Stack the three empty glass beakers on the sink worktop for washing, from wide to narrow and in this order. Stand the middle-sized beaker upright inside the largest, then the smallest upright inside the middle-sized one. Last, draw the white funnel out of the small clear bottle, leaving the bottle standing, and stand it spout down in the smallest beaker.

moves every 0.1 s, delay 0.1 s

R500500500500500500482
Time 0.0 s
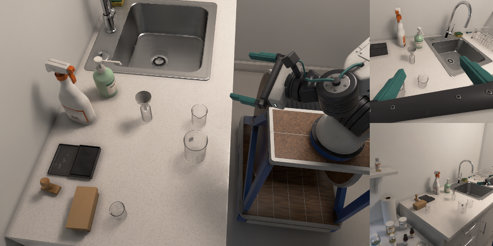C556 R534643382424536555543463583110

R495504498499500499500
R488512495496500497460
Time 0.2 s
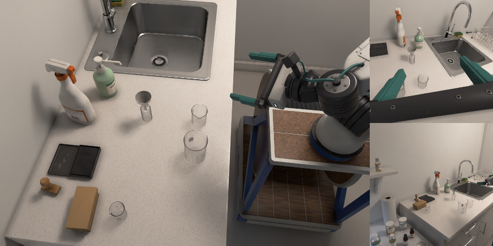C556 R533643382424537554542464583102

R480521495493500493460
R475530497490500490461
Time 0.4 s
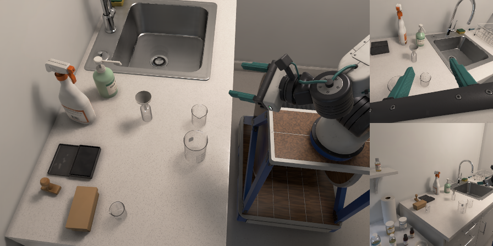C556 R529648381426543552541466585062

R475534501488500489500
R480535506488500488476
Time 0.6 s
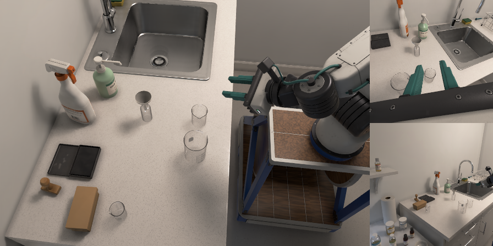C556 R523656381431553548538470587032

R484534510488500488500
R486533512487500488500
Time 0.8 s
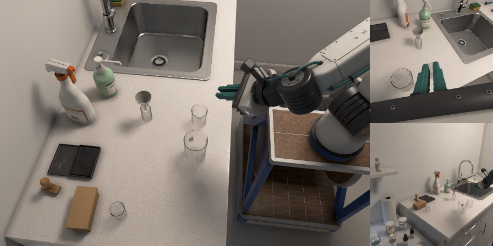C556 R519663383436564543536475590009

R489531514487500488500
R491530516488500488500
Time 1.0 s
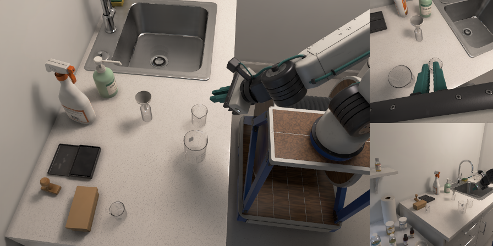C556 R517671386443574536534481592009

R493530516488500488500
R494529515487500488500
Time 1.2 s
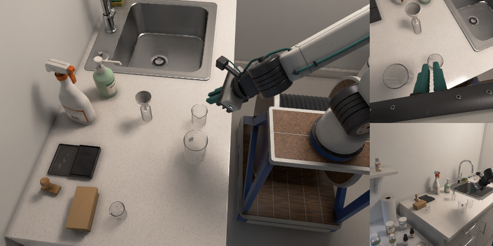C556 R515677389450582529532486594009

R495528514488500488500
R495528513488500489500
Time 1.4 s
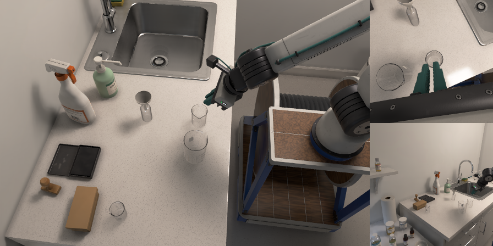C556 R514683393458588521531492595009

R496525510490500490500
R497518506492500492500
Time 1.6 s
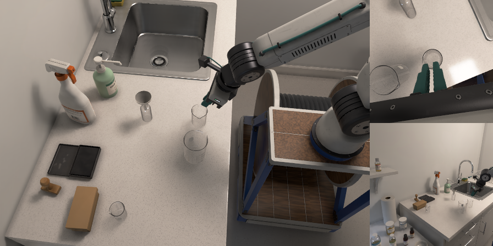C556 R513689395465593514531497595009

R498510502495500495500
R500504501
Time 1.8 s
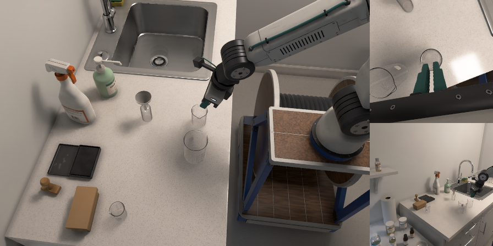C556 R512692396469595510531500595009

hold
hold
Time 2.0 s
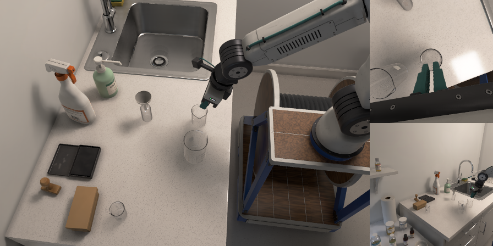C556 R512692396469595510531500595009

R499501500
R496508501
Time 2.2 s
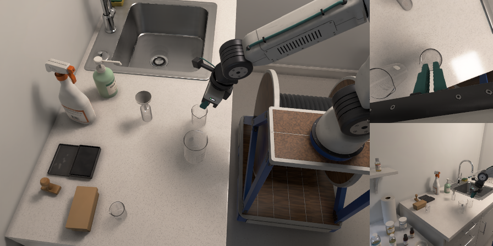C556 R512692396469595510531500595009

R494515501
R494519501
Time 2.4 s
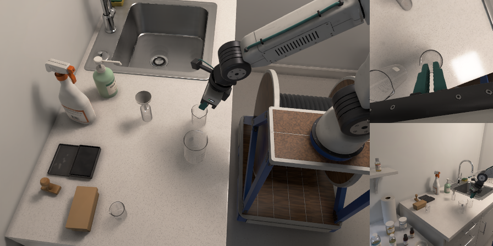C556 R511696396469595510531500595009

R496519501
R497517501
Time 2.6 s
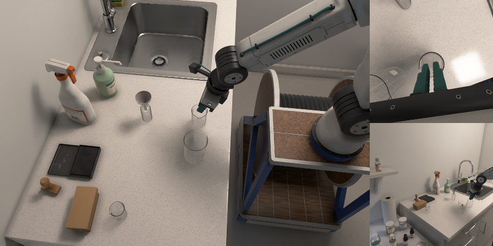C556 R510700396469595510531500595009

R498515501500500500517
R499510501
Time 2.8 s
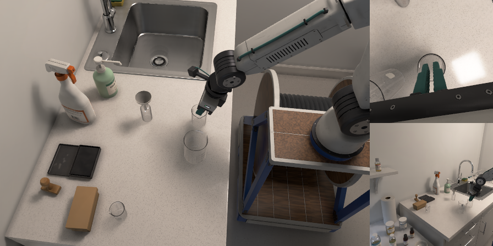C556 R509703396469595510531500595009

hold
R500501500
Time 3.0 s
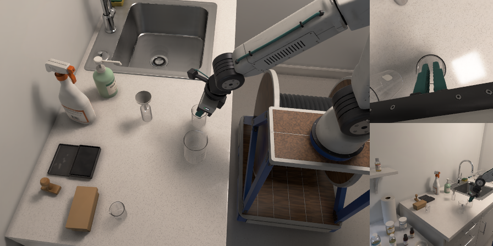C556 R509704396469595510531500595009

R500500500
hold
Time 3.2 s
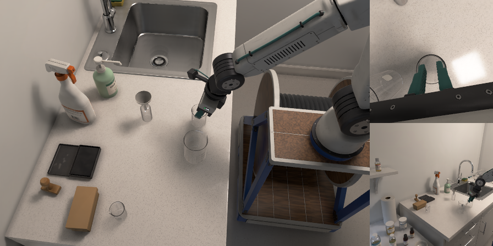C556 R509704396469595510531500595022

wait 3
R500491500500499500500
R500480499500498500500
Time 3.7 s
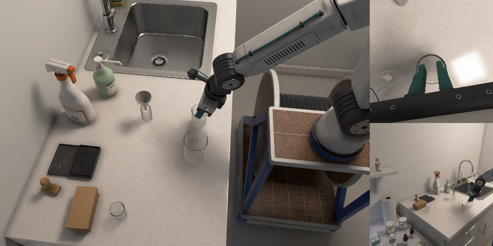C556 R509703396469595510530500595022

R501468495500496500500
R501460490500494500500
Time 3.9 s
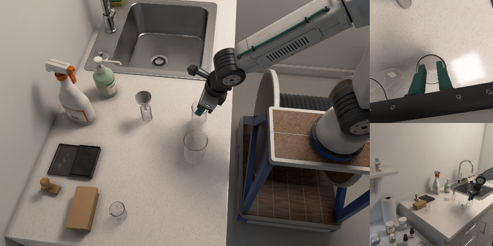C556 R509696395469595509528500596022

R501457481500493500500
R502460472500493500500
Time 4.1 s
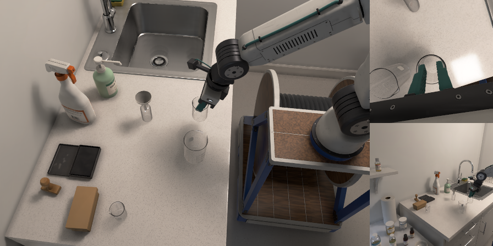C556 R509687392469595507523500597022

R503468464500493500500
R503476458500492500500
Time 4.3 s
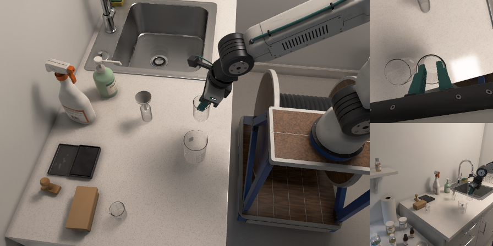C556 R510679384468595506517500598022

R503487455500493500500
R502495457499494500500
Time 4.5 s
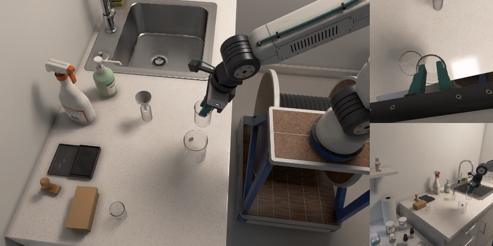C556 R511676374468595505512499599022

R502503467499495500500
R502506478500496500500
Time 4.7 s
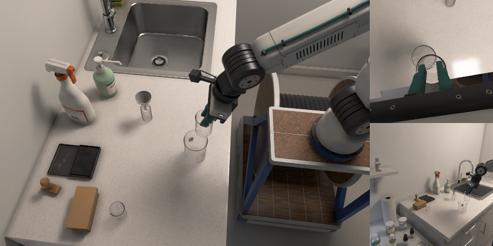C556 R511676366467595503508500600022

R501505489
hold
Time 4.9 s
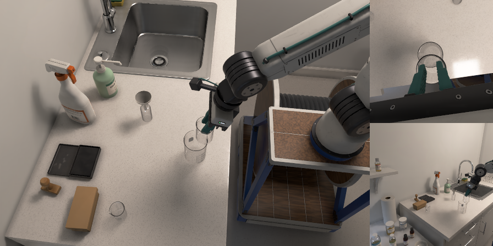C556 R512677363467595503506499600022

R500500500499500500500
hold
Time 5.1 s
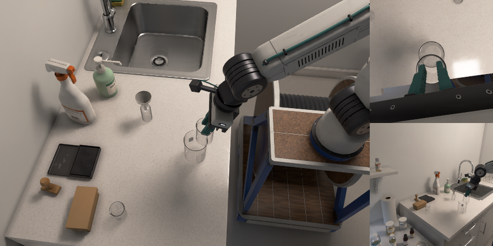C556 R512677363468595502506500600022

hold
R492500502
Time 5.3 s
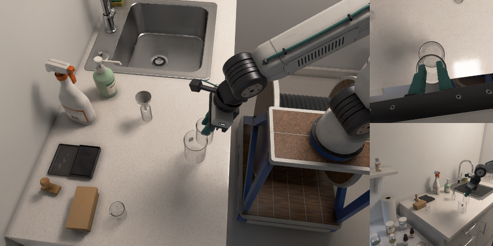C556 R512677363468595502506500600022

R484501503
R483504503
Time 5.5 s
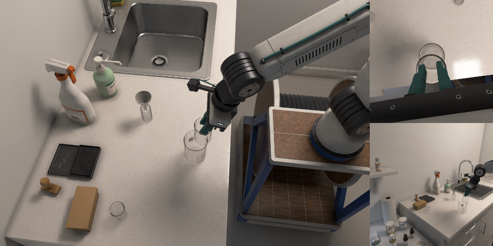C556 R508678364468595502506500600022

R488506502
R494508501
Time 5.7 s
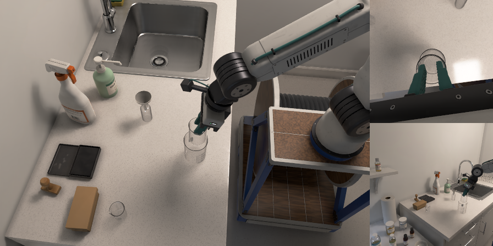C556 R505679364468595502506500600022

R498511500
R500517500
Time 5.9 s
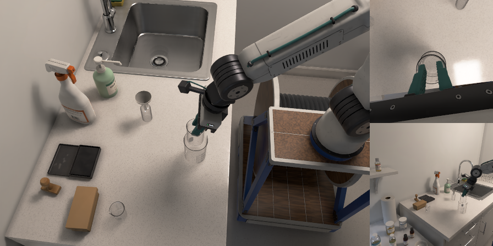C556 R505681364468595502506500600022

R500523500
R500531500
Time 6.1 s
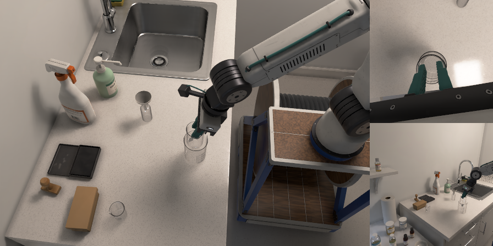C556 R505686364468595502506500600022

R500535500
R501531500
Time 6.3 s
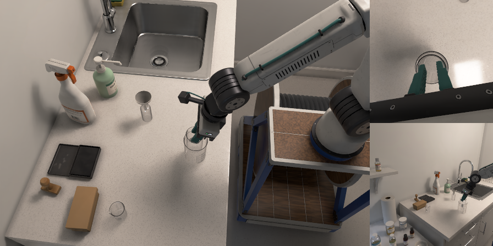C556 R505694364468595502506500600022

R501525500
R500518500
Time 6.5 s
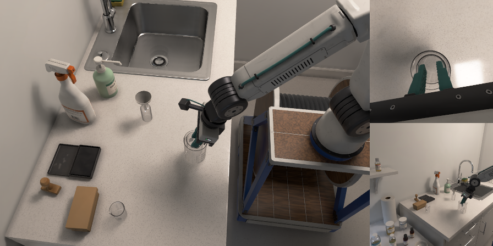C556 R505700364468595502506500600022

R500512500500500500497
R501505500
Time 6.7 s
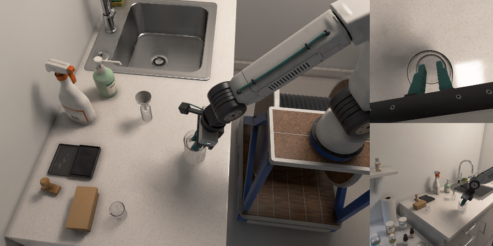C556 R505703364468595502506500600022

R500502500
hold
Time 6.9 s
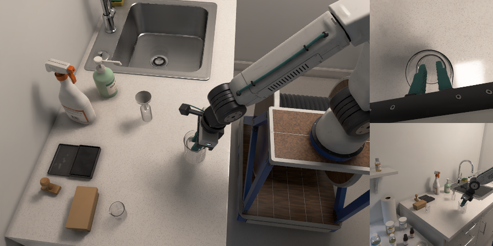C556 R505703364468595502506500600019

hold
R500500500500500500491
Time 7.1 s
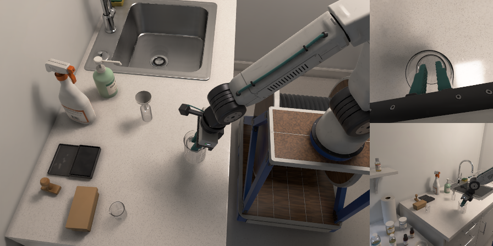C556 R505703364468595502506500600019

hold
hold
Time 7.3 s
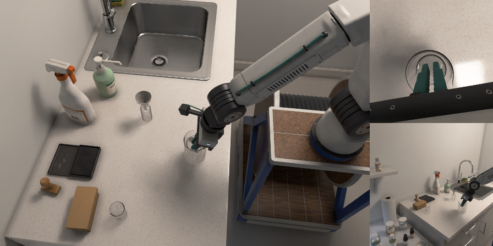C556 R505704364468595502506500600009

hold
R502490500
R504480500
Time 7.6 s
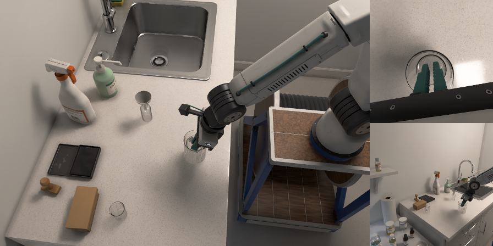C556 R505702364468595502506500600009

R505471500
R502469498500500502491
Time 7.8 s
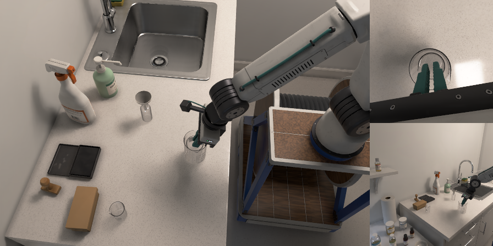C556 R506696364468595502506500600009

R490477489501499509500
R476488480501497514500
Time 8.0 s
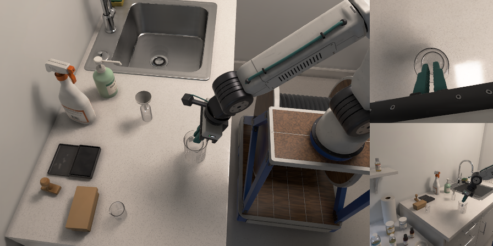C556 R504690362462592502506500600009

R469495474500497517500
R467497473500497518500
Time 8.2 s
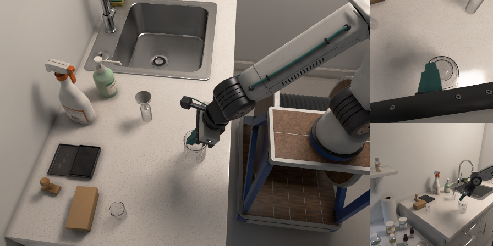C556 R498689357451587502503500600000

R466500470500496516500
R463501467499496514500
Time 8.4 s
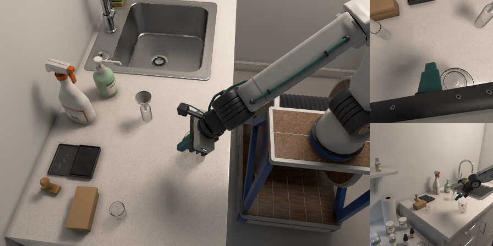C556 R490689350441580500501500600000

R462502465499496509500
R462504464499496503500
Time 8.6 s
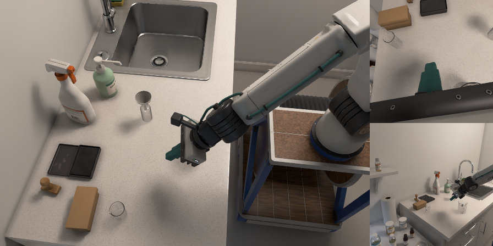C556 R482689343435576498498501600000

R461505464500496500500
R461506465500496498500
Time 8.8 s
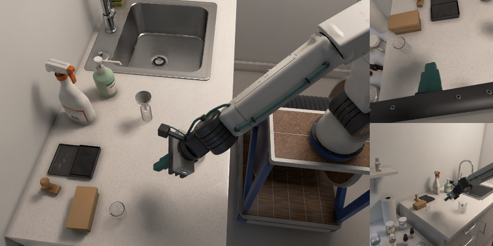C556 R473690334435576496495501600000

R464507467501496493500
R467508468501496488500
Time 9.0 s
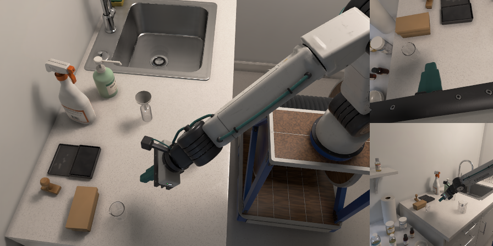C556 R465692327439579495492500600000

R471509470501497484500
R475508473502497484500
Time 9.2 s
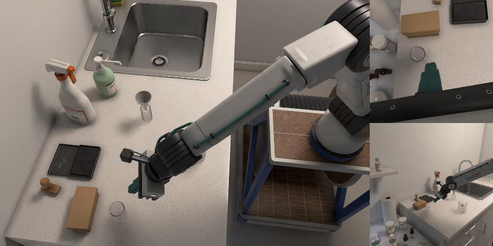C556 R459694320449586495490500599000

R481506479501497487500
R487505486501498491500
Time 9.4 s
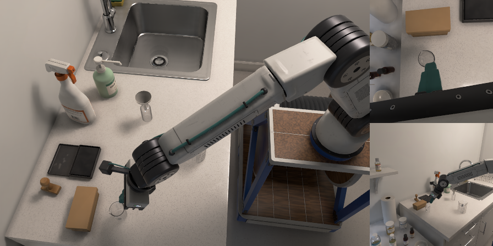C556 R454695315459591495487500599000

R494502493500499495500
hold
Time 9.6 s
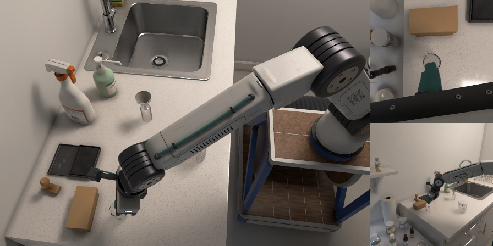C556 R453696313463593495487500599000

R500499501
hold
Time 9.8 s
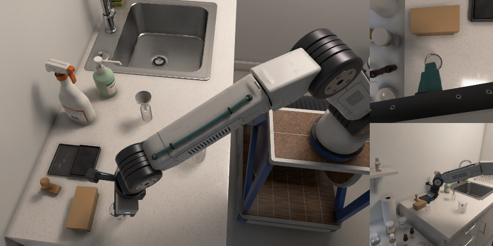C556 R453696313463593495487500599000

hold
hold
R499506501
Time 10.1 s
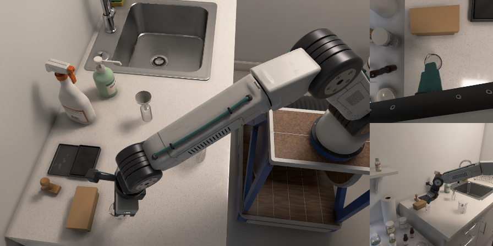C556 R453696313463593495487500599000

R498512502
R497516502
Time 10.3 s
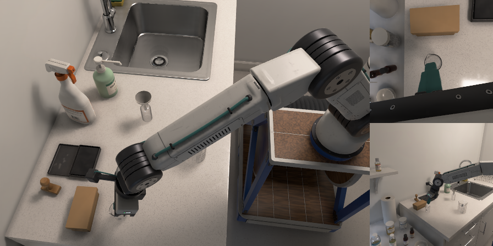C556 R452698314463593495487500599000

R497515501
R497515500
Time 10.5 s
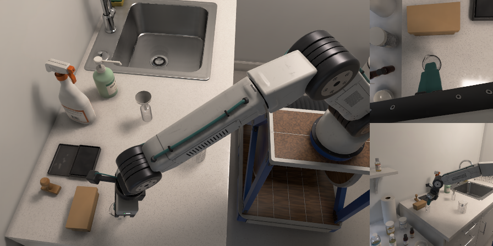C556 R452701314463593495487500599000

R498512499500500500512
R499508499
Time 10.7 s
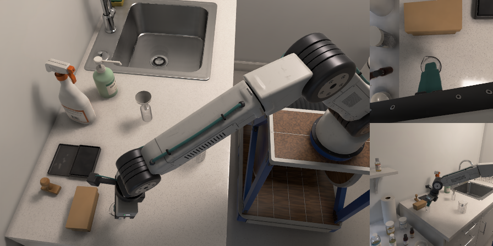C556 R451704314463593495487500599000

hold
R500500500
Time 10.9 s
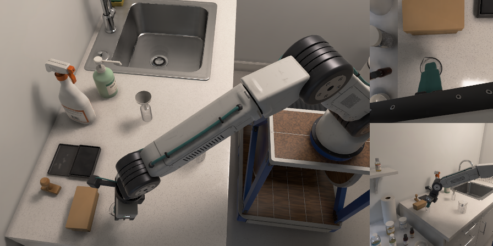C556 R451706314463593495487500599000

hold
hold
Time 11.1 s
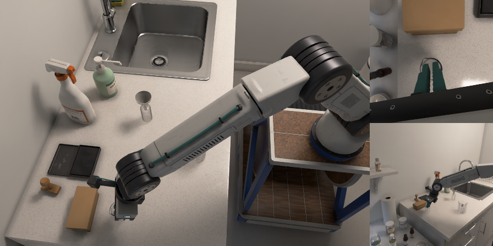C556 R451706314463593495487500599007

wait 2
R501491501
R504481504500501500500
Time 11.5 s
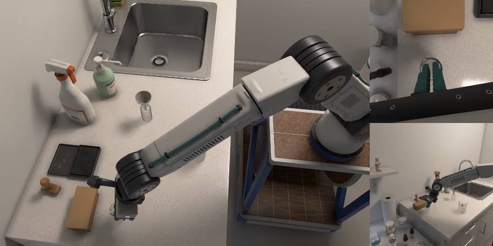C556 R451706314463593495487500599007

R514472512500502500500
R524470519500503500500
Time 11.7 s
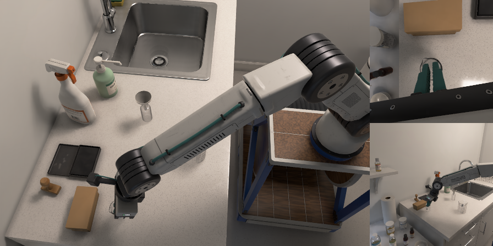C556 R452701315463593495488500599007

R532472525500503500500
R536477529500503500500
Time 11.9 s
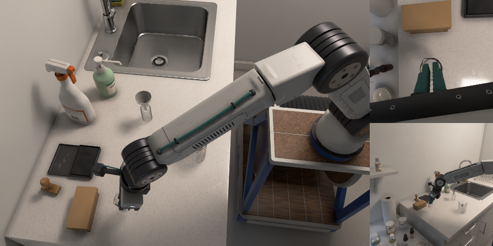C556 R458694320463593496490500599007

R538480531500504500500
R538482531501504500500
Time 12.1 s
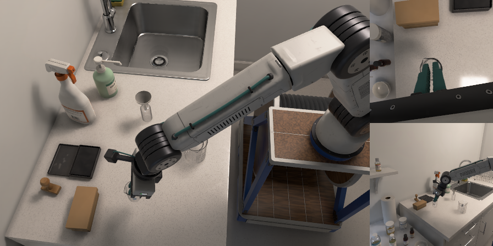C556 R467689327462593496492501600007

R539484531501503499500
R540486532500503499500
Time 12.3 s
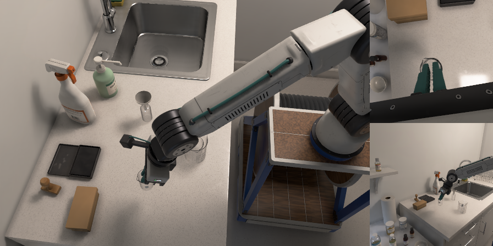C556 R475685334462593498495500600007

R540488533500504500500
R540489533501504500500
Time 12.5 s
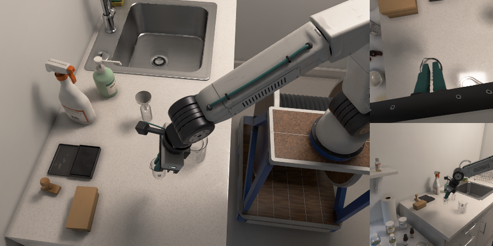C556 R484682341462593499498501600007

R540490532501503499500
R540492532500503499500
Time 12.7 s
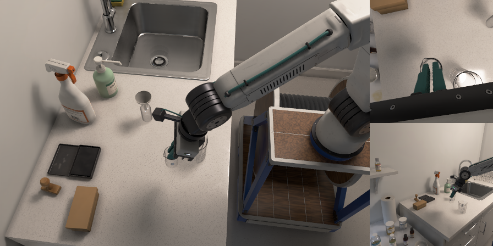C556 R493680348462592500500500600007

R538495531500504500500
R535497529500504500500
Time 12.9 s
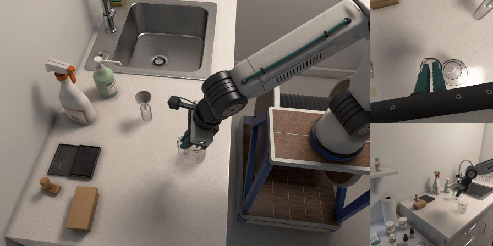C556 R501679355462593501503500600007

R528500523
R519502514500501499500
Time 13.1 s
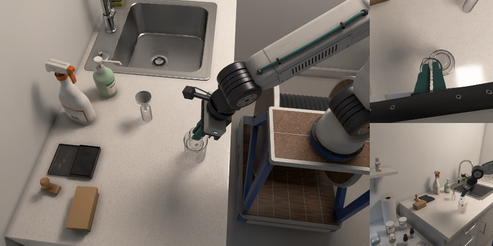C556 R509678361462592501505501600007

R509502507501501499500
hold
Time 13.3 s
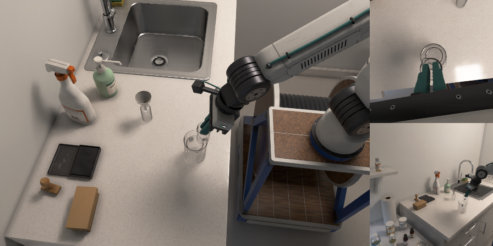C556 R512679364462593502506501600007

hold
hold
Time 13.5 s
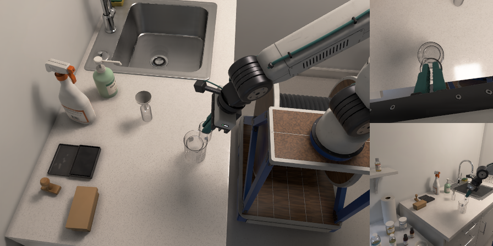C556 R512679364463593503506500600007

R492501501
R484501502
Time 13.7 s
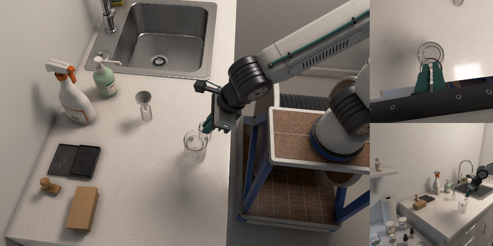C556 R512679364463593503506500600007

R483503502
R488505501
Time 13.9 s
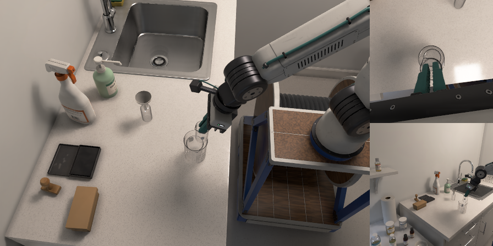C556 R508679364463593503506500600007

R493509501
R498512500
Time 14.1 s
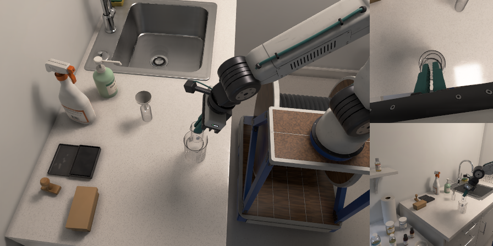C556 R505681365463593503506500600007

R500516500
R500522500
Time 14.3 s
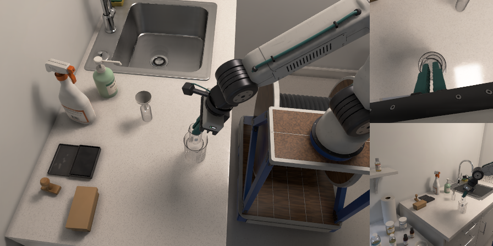C556 R505684365463593503506500600007

R500529500
R501533500
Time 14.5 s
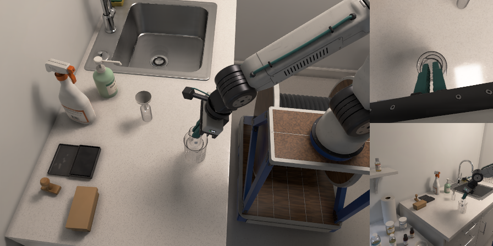C556 R505689365463593503506500600007

R500530500
R500525500
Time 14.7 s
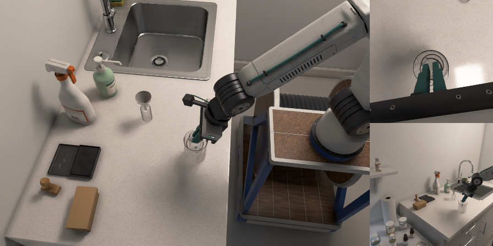C556 R505697365463593503506500600007

R500517500
R501511500500500500497
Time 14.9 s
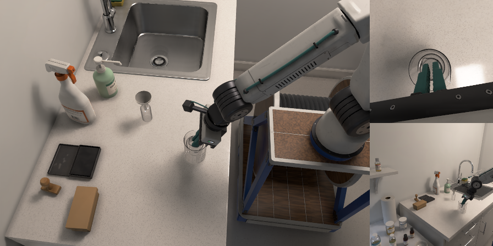C556 R505702365463593503506500600007

R500506500
R500502500
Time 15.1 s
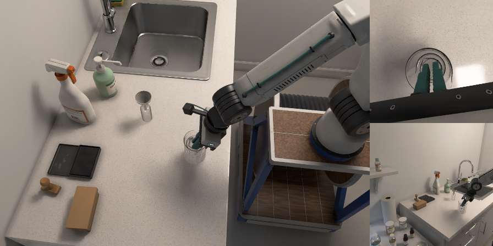C556 R505704365463593503506500600007

R500501500500500500507
hold
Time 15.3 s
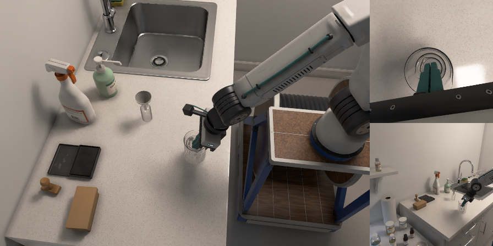C556 R505704365463593503506500600000

hold
hold
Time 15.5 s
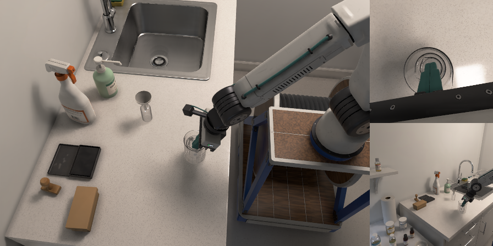C556 R505704364463593503506500600004

R500499500500500500495
hold
hold
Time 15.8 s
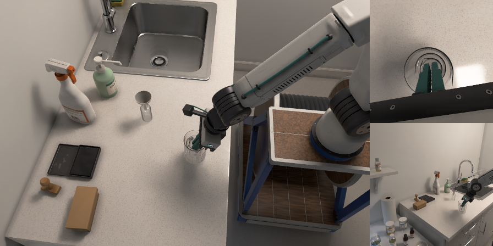C556 R505704364463593503506500600004

hold
hold
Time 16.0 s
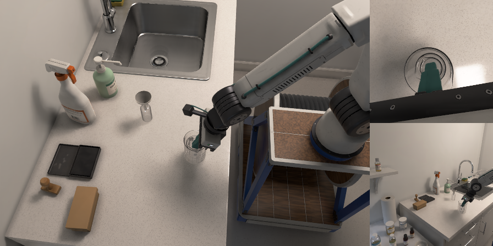C556 R505704364463593503506500600000

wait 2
R502490500
R504479500
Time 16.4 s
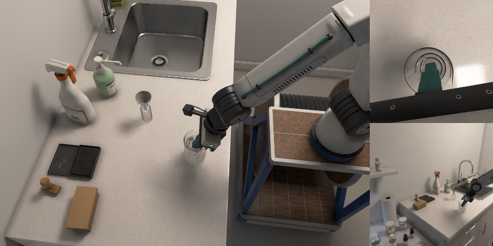C556 R505704364463593503506500600000

R506471500500500501500
R504468501500500502510
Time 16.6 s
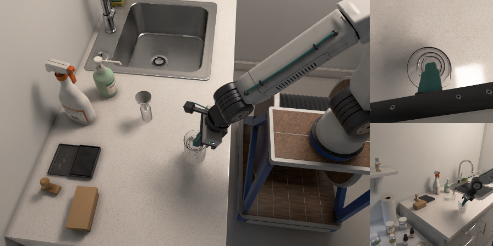C556 R506698364463593503506500600000

R495472507500502508509
R484479514501504515500
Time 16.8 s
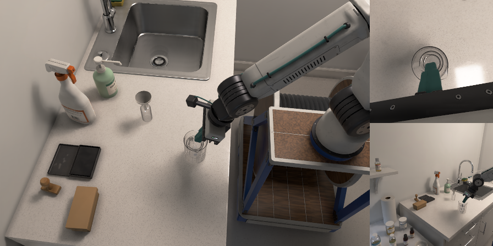C556 R507691365460592503507500600000

R477485519502504518500
R473487522502504517500
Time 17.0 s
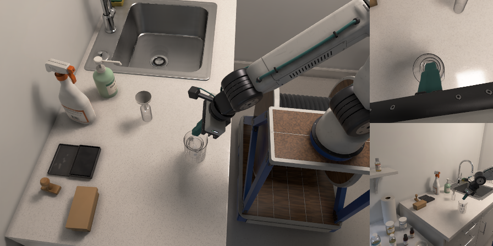C556 R502687369449586505510500600000

R467488526502505513500
R462489532502507508500
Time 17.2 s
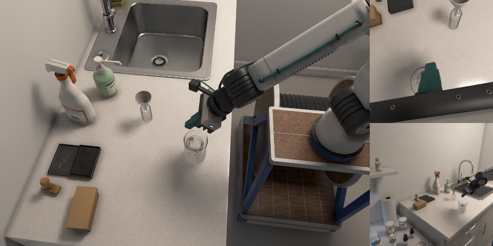C556 R496684374439579508513500599005

R459491535501508504500
R459492536500508502500
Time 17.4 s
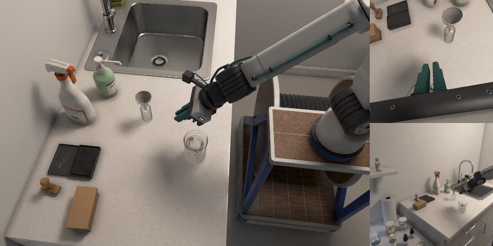C556 R487682381436576512519500598008

R459494537500507501500
R461496535500507500500
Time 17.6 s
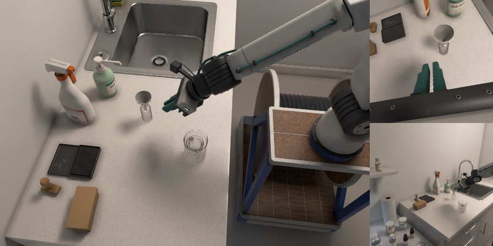C556 R478680389436576516524500597008

R468499528500506499500
R478501520500504499500
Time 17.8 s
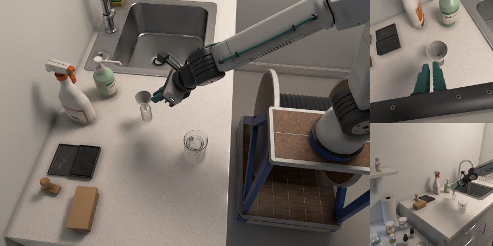C556 R470680396438576518529500596008

R489500510500502499500
hold
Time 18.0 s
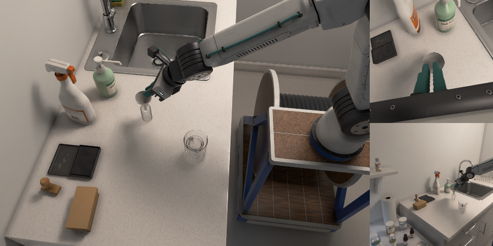C556 R466680399439577520531500595008

R500500500
hold
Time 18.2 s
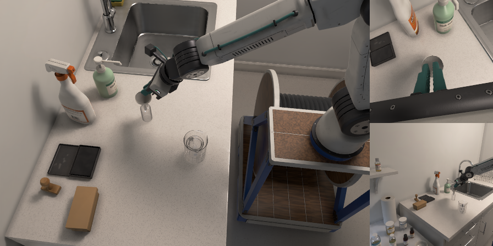C556 R466680400439577520531500595008

R500501500
R497506501
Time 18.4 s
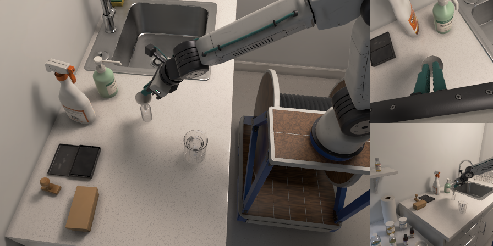C556 R466680400439577520531500595008

R494512501
R494516501
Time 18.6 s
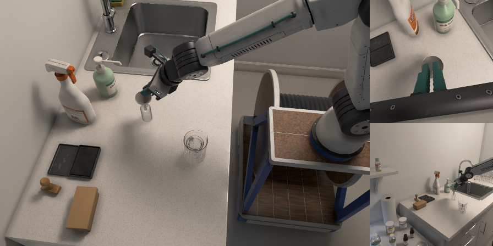C556 R464683400439577520531500595008

R495515502
R495514502
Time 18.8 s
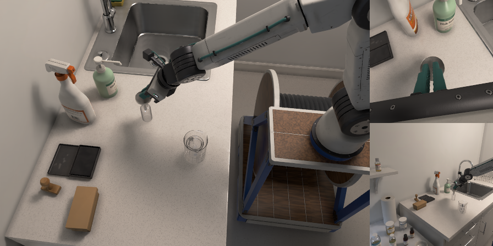C556 R463686400439577520531500595008

R496512501500500500512
R498508501
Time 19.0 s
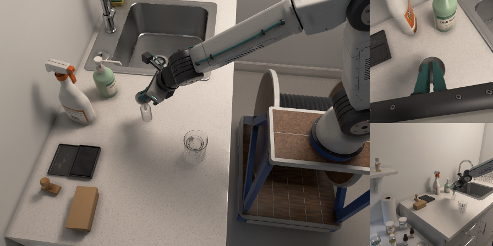C556 R462689401439577520531500595008

R499504501
hold
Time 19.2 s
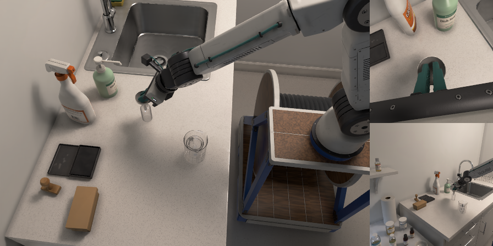C556 R462690401439577520531500595008

hold
hold
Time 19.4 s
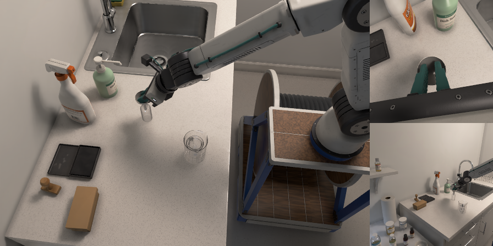C556 R462690401439577520531500595015

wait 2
R500493500
R500485500
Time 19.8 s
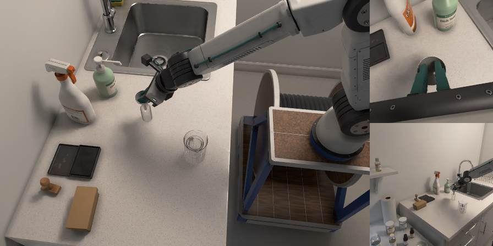C556 R462689401439577520531500595015

R500480500
R502479499
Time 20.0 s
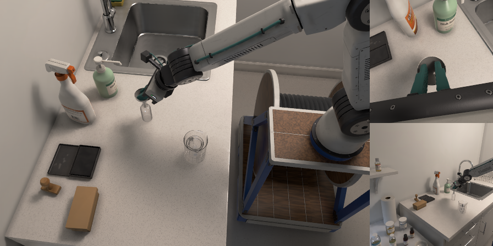C556 R462685401439577520531500595015

R512480492500499500500
R524484484500497500500
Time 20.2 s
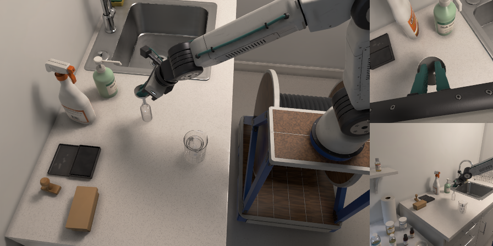C556 R464680399439577520531500595015

R534489477500495500500
R540494474500495500500
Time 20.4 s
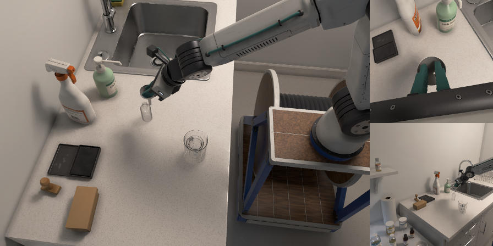C556 R471677395438577518527500596015

R543496472500494500500
R543498472500494500500
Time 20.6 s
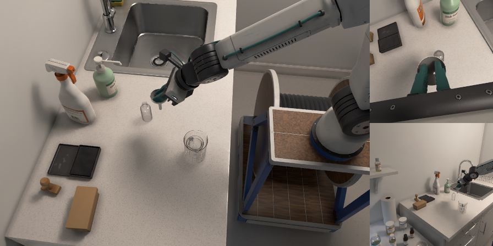C556 R481677388437576515523500597015

R543499471500494500500
R543500471500494499500
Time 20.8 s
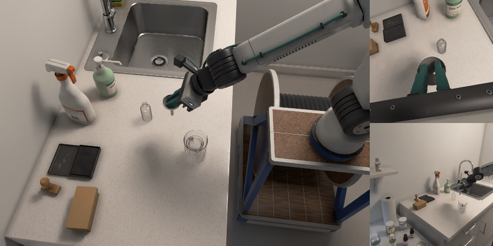C556 R490676382436576512519500598015

R544500471500494499500
R543500471499495500500
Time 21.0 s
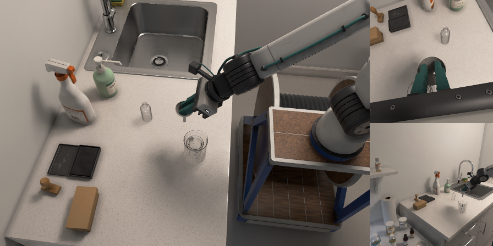C556 R500676376436576510514499599015

R541501473499495500500
R538502475500495499500
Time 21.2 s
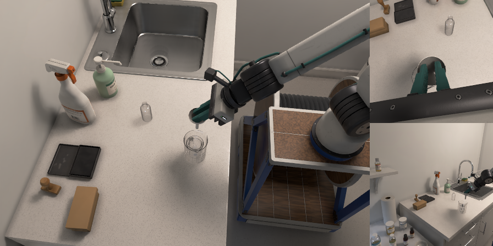C556 R509676370435576507511500599015

R529502481500496499500
R520502487500497499500
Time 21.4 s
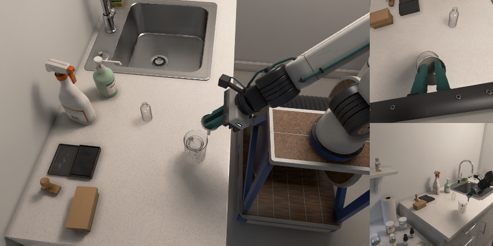C556 R516677366436576505508500600015

R510501493
hold
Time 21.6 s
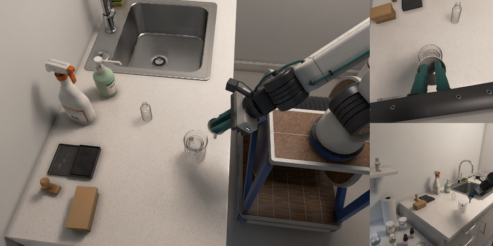C556 R519677364436577505506500600015

hold
hold
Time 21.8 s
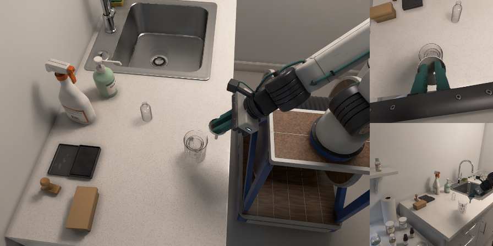C556 R519677364436577504506500600015

R491500500
R482501501
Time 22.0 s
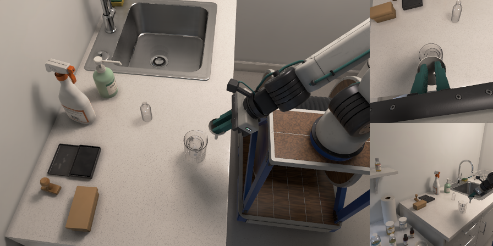C556 R518677364436577504506500600015

R474501502
R471500503
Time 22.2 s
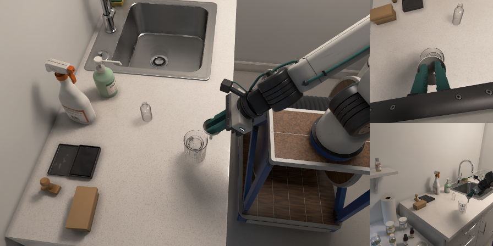C556 R512677364436577504506500600015

R475501502
R483503501
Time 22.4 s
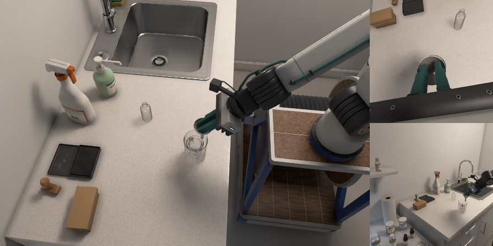C556 R506677365436577504506500600015

R491506500
R496510500
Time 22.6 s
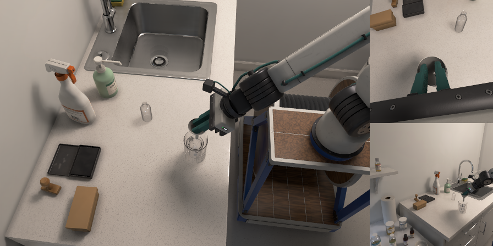C556 R504679365436577504506500600015

R499513500
R500517500
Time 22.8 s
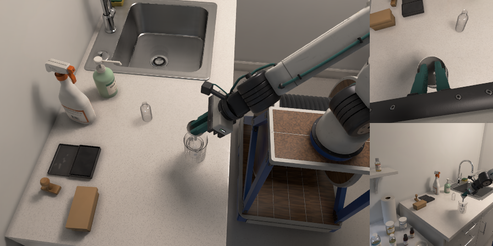C556 R504682365436577504506500600015

R500524500
R500529500
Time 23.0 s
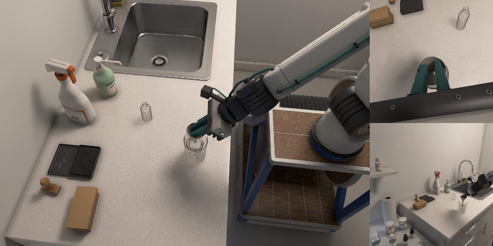C556 R504687365436577504506500600015

R500528500
R501523500
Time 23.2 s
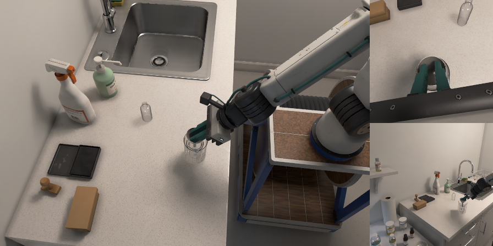C556 R503693365436577504506500600015

R501516500
R500510500500500500497
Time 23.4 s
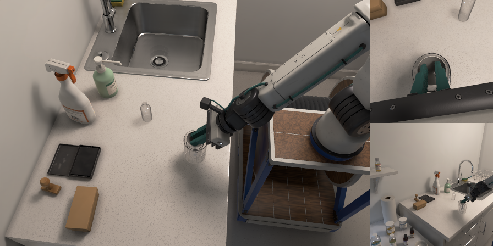C556 R504697365436577504506500600015

R500506500
hold
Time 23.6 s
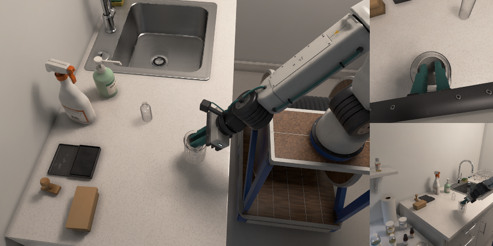C556 R503698365436577504506500600012

hold
R500501501500500500497
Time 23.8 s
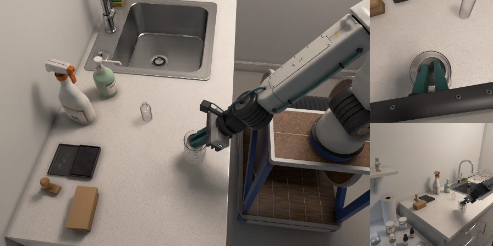C556 R504698365436577504506500600012

hold
R500500500
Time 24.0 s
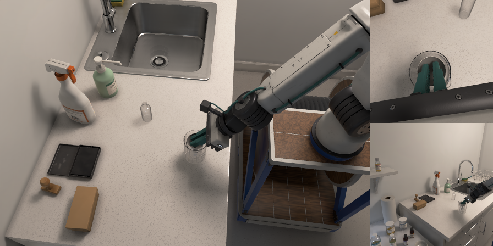C556 R504699365436577504506500600008

hold
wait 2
R503491500
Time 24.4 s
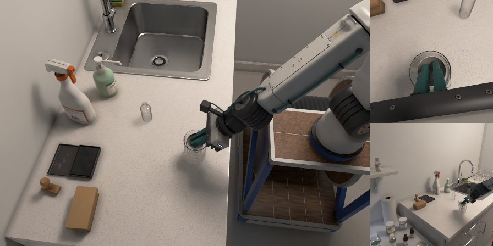C556 R504699365436577504506500600008

R507480500500500500514
R511469499500500501500
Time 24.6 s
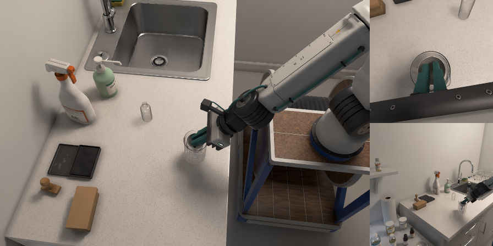C556 R505694365436577504506500600008

R514463499500500501540
R516457500500500502540
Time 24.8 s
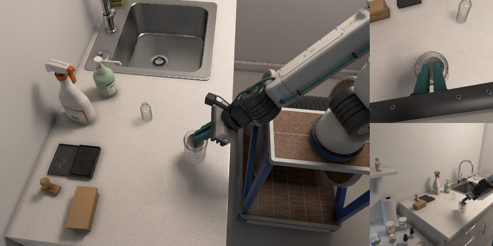C556 R508686364435576504506500600035

R517454501500500502540
R518454503500500502540
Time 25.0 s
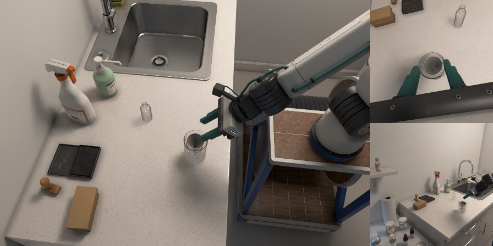C556 R512676365434575504506500600048

R517457505500500502540
R514467505500500501540
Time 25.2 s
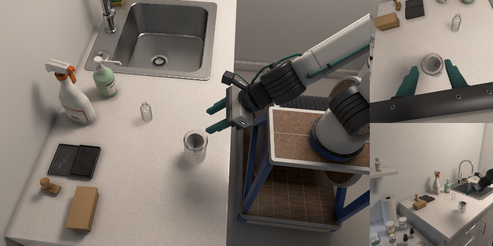C556 R516666366433574504506500600084

R510478505500500501526
R505489503
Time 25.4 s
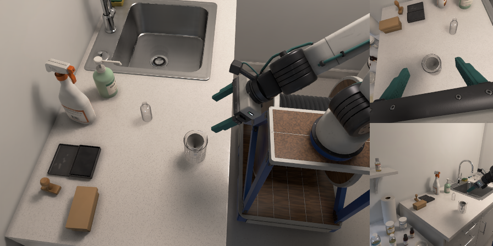C556 R518661367432573504506500600110

R501496501
hold
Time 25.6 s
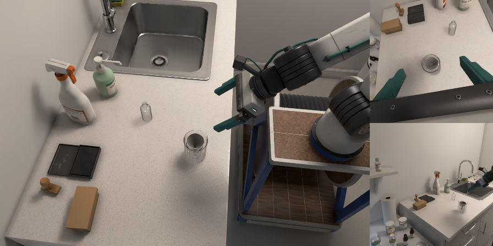C556 R519660367432573504506500600110

hold
hold
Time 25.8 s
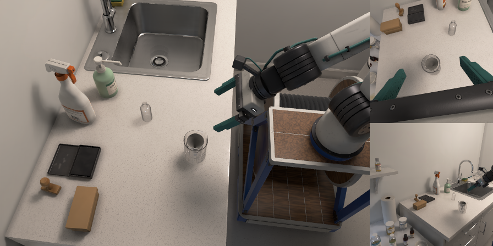C556 R518660367432573504506500600110

hold
hold
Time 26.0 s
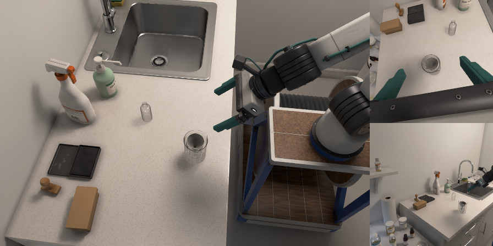C556 R518660367432573504506500600110

hold
hold
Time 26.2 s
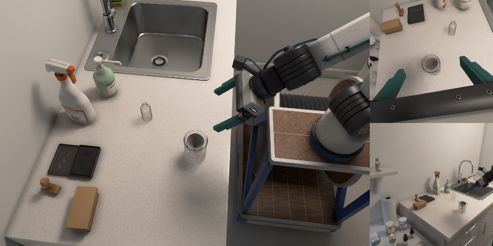C556 R518660367432573504506500600110

hold
hold
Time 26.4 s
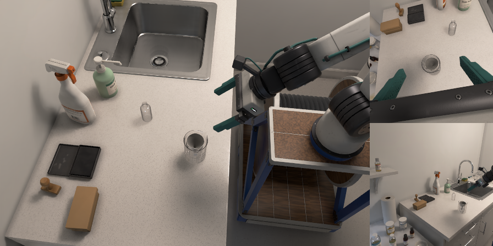C556 R518660367432573504506500600110

done
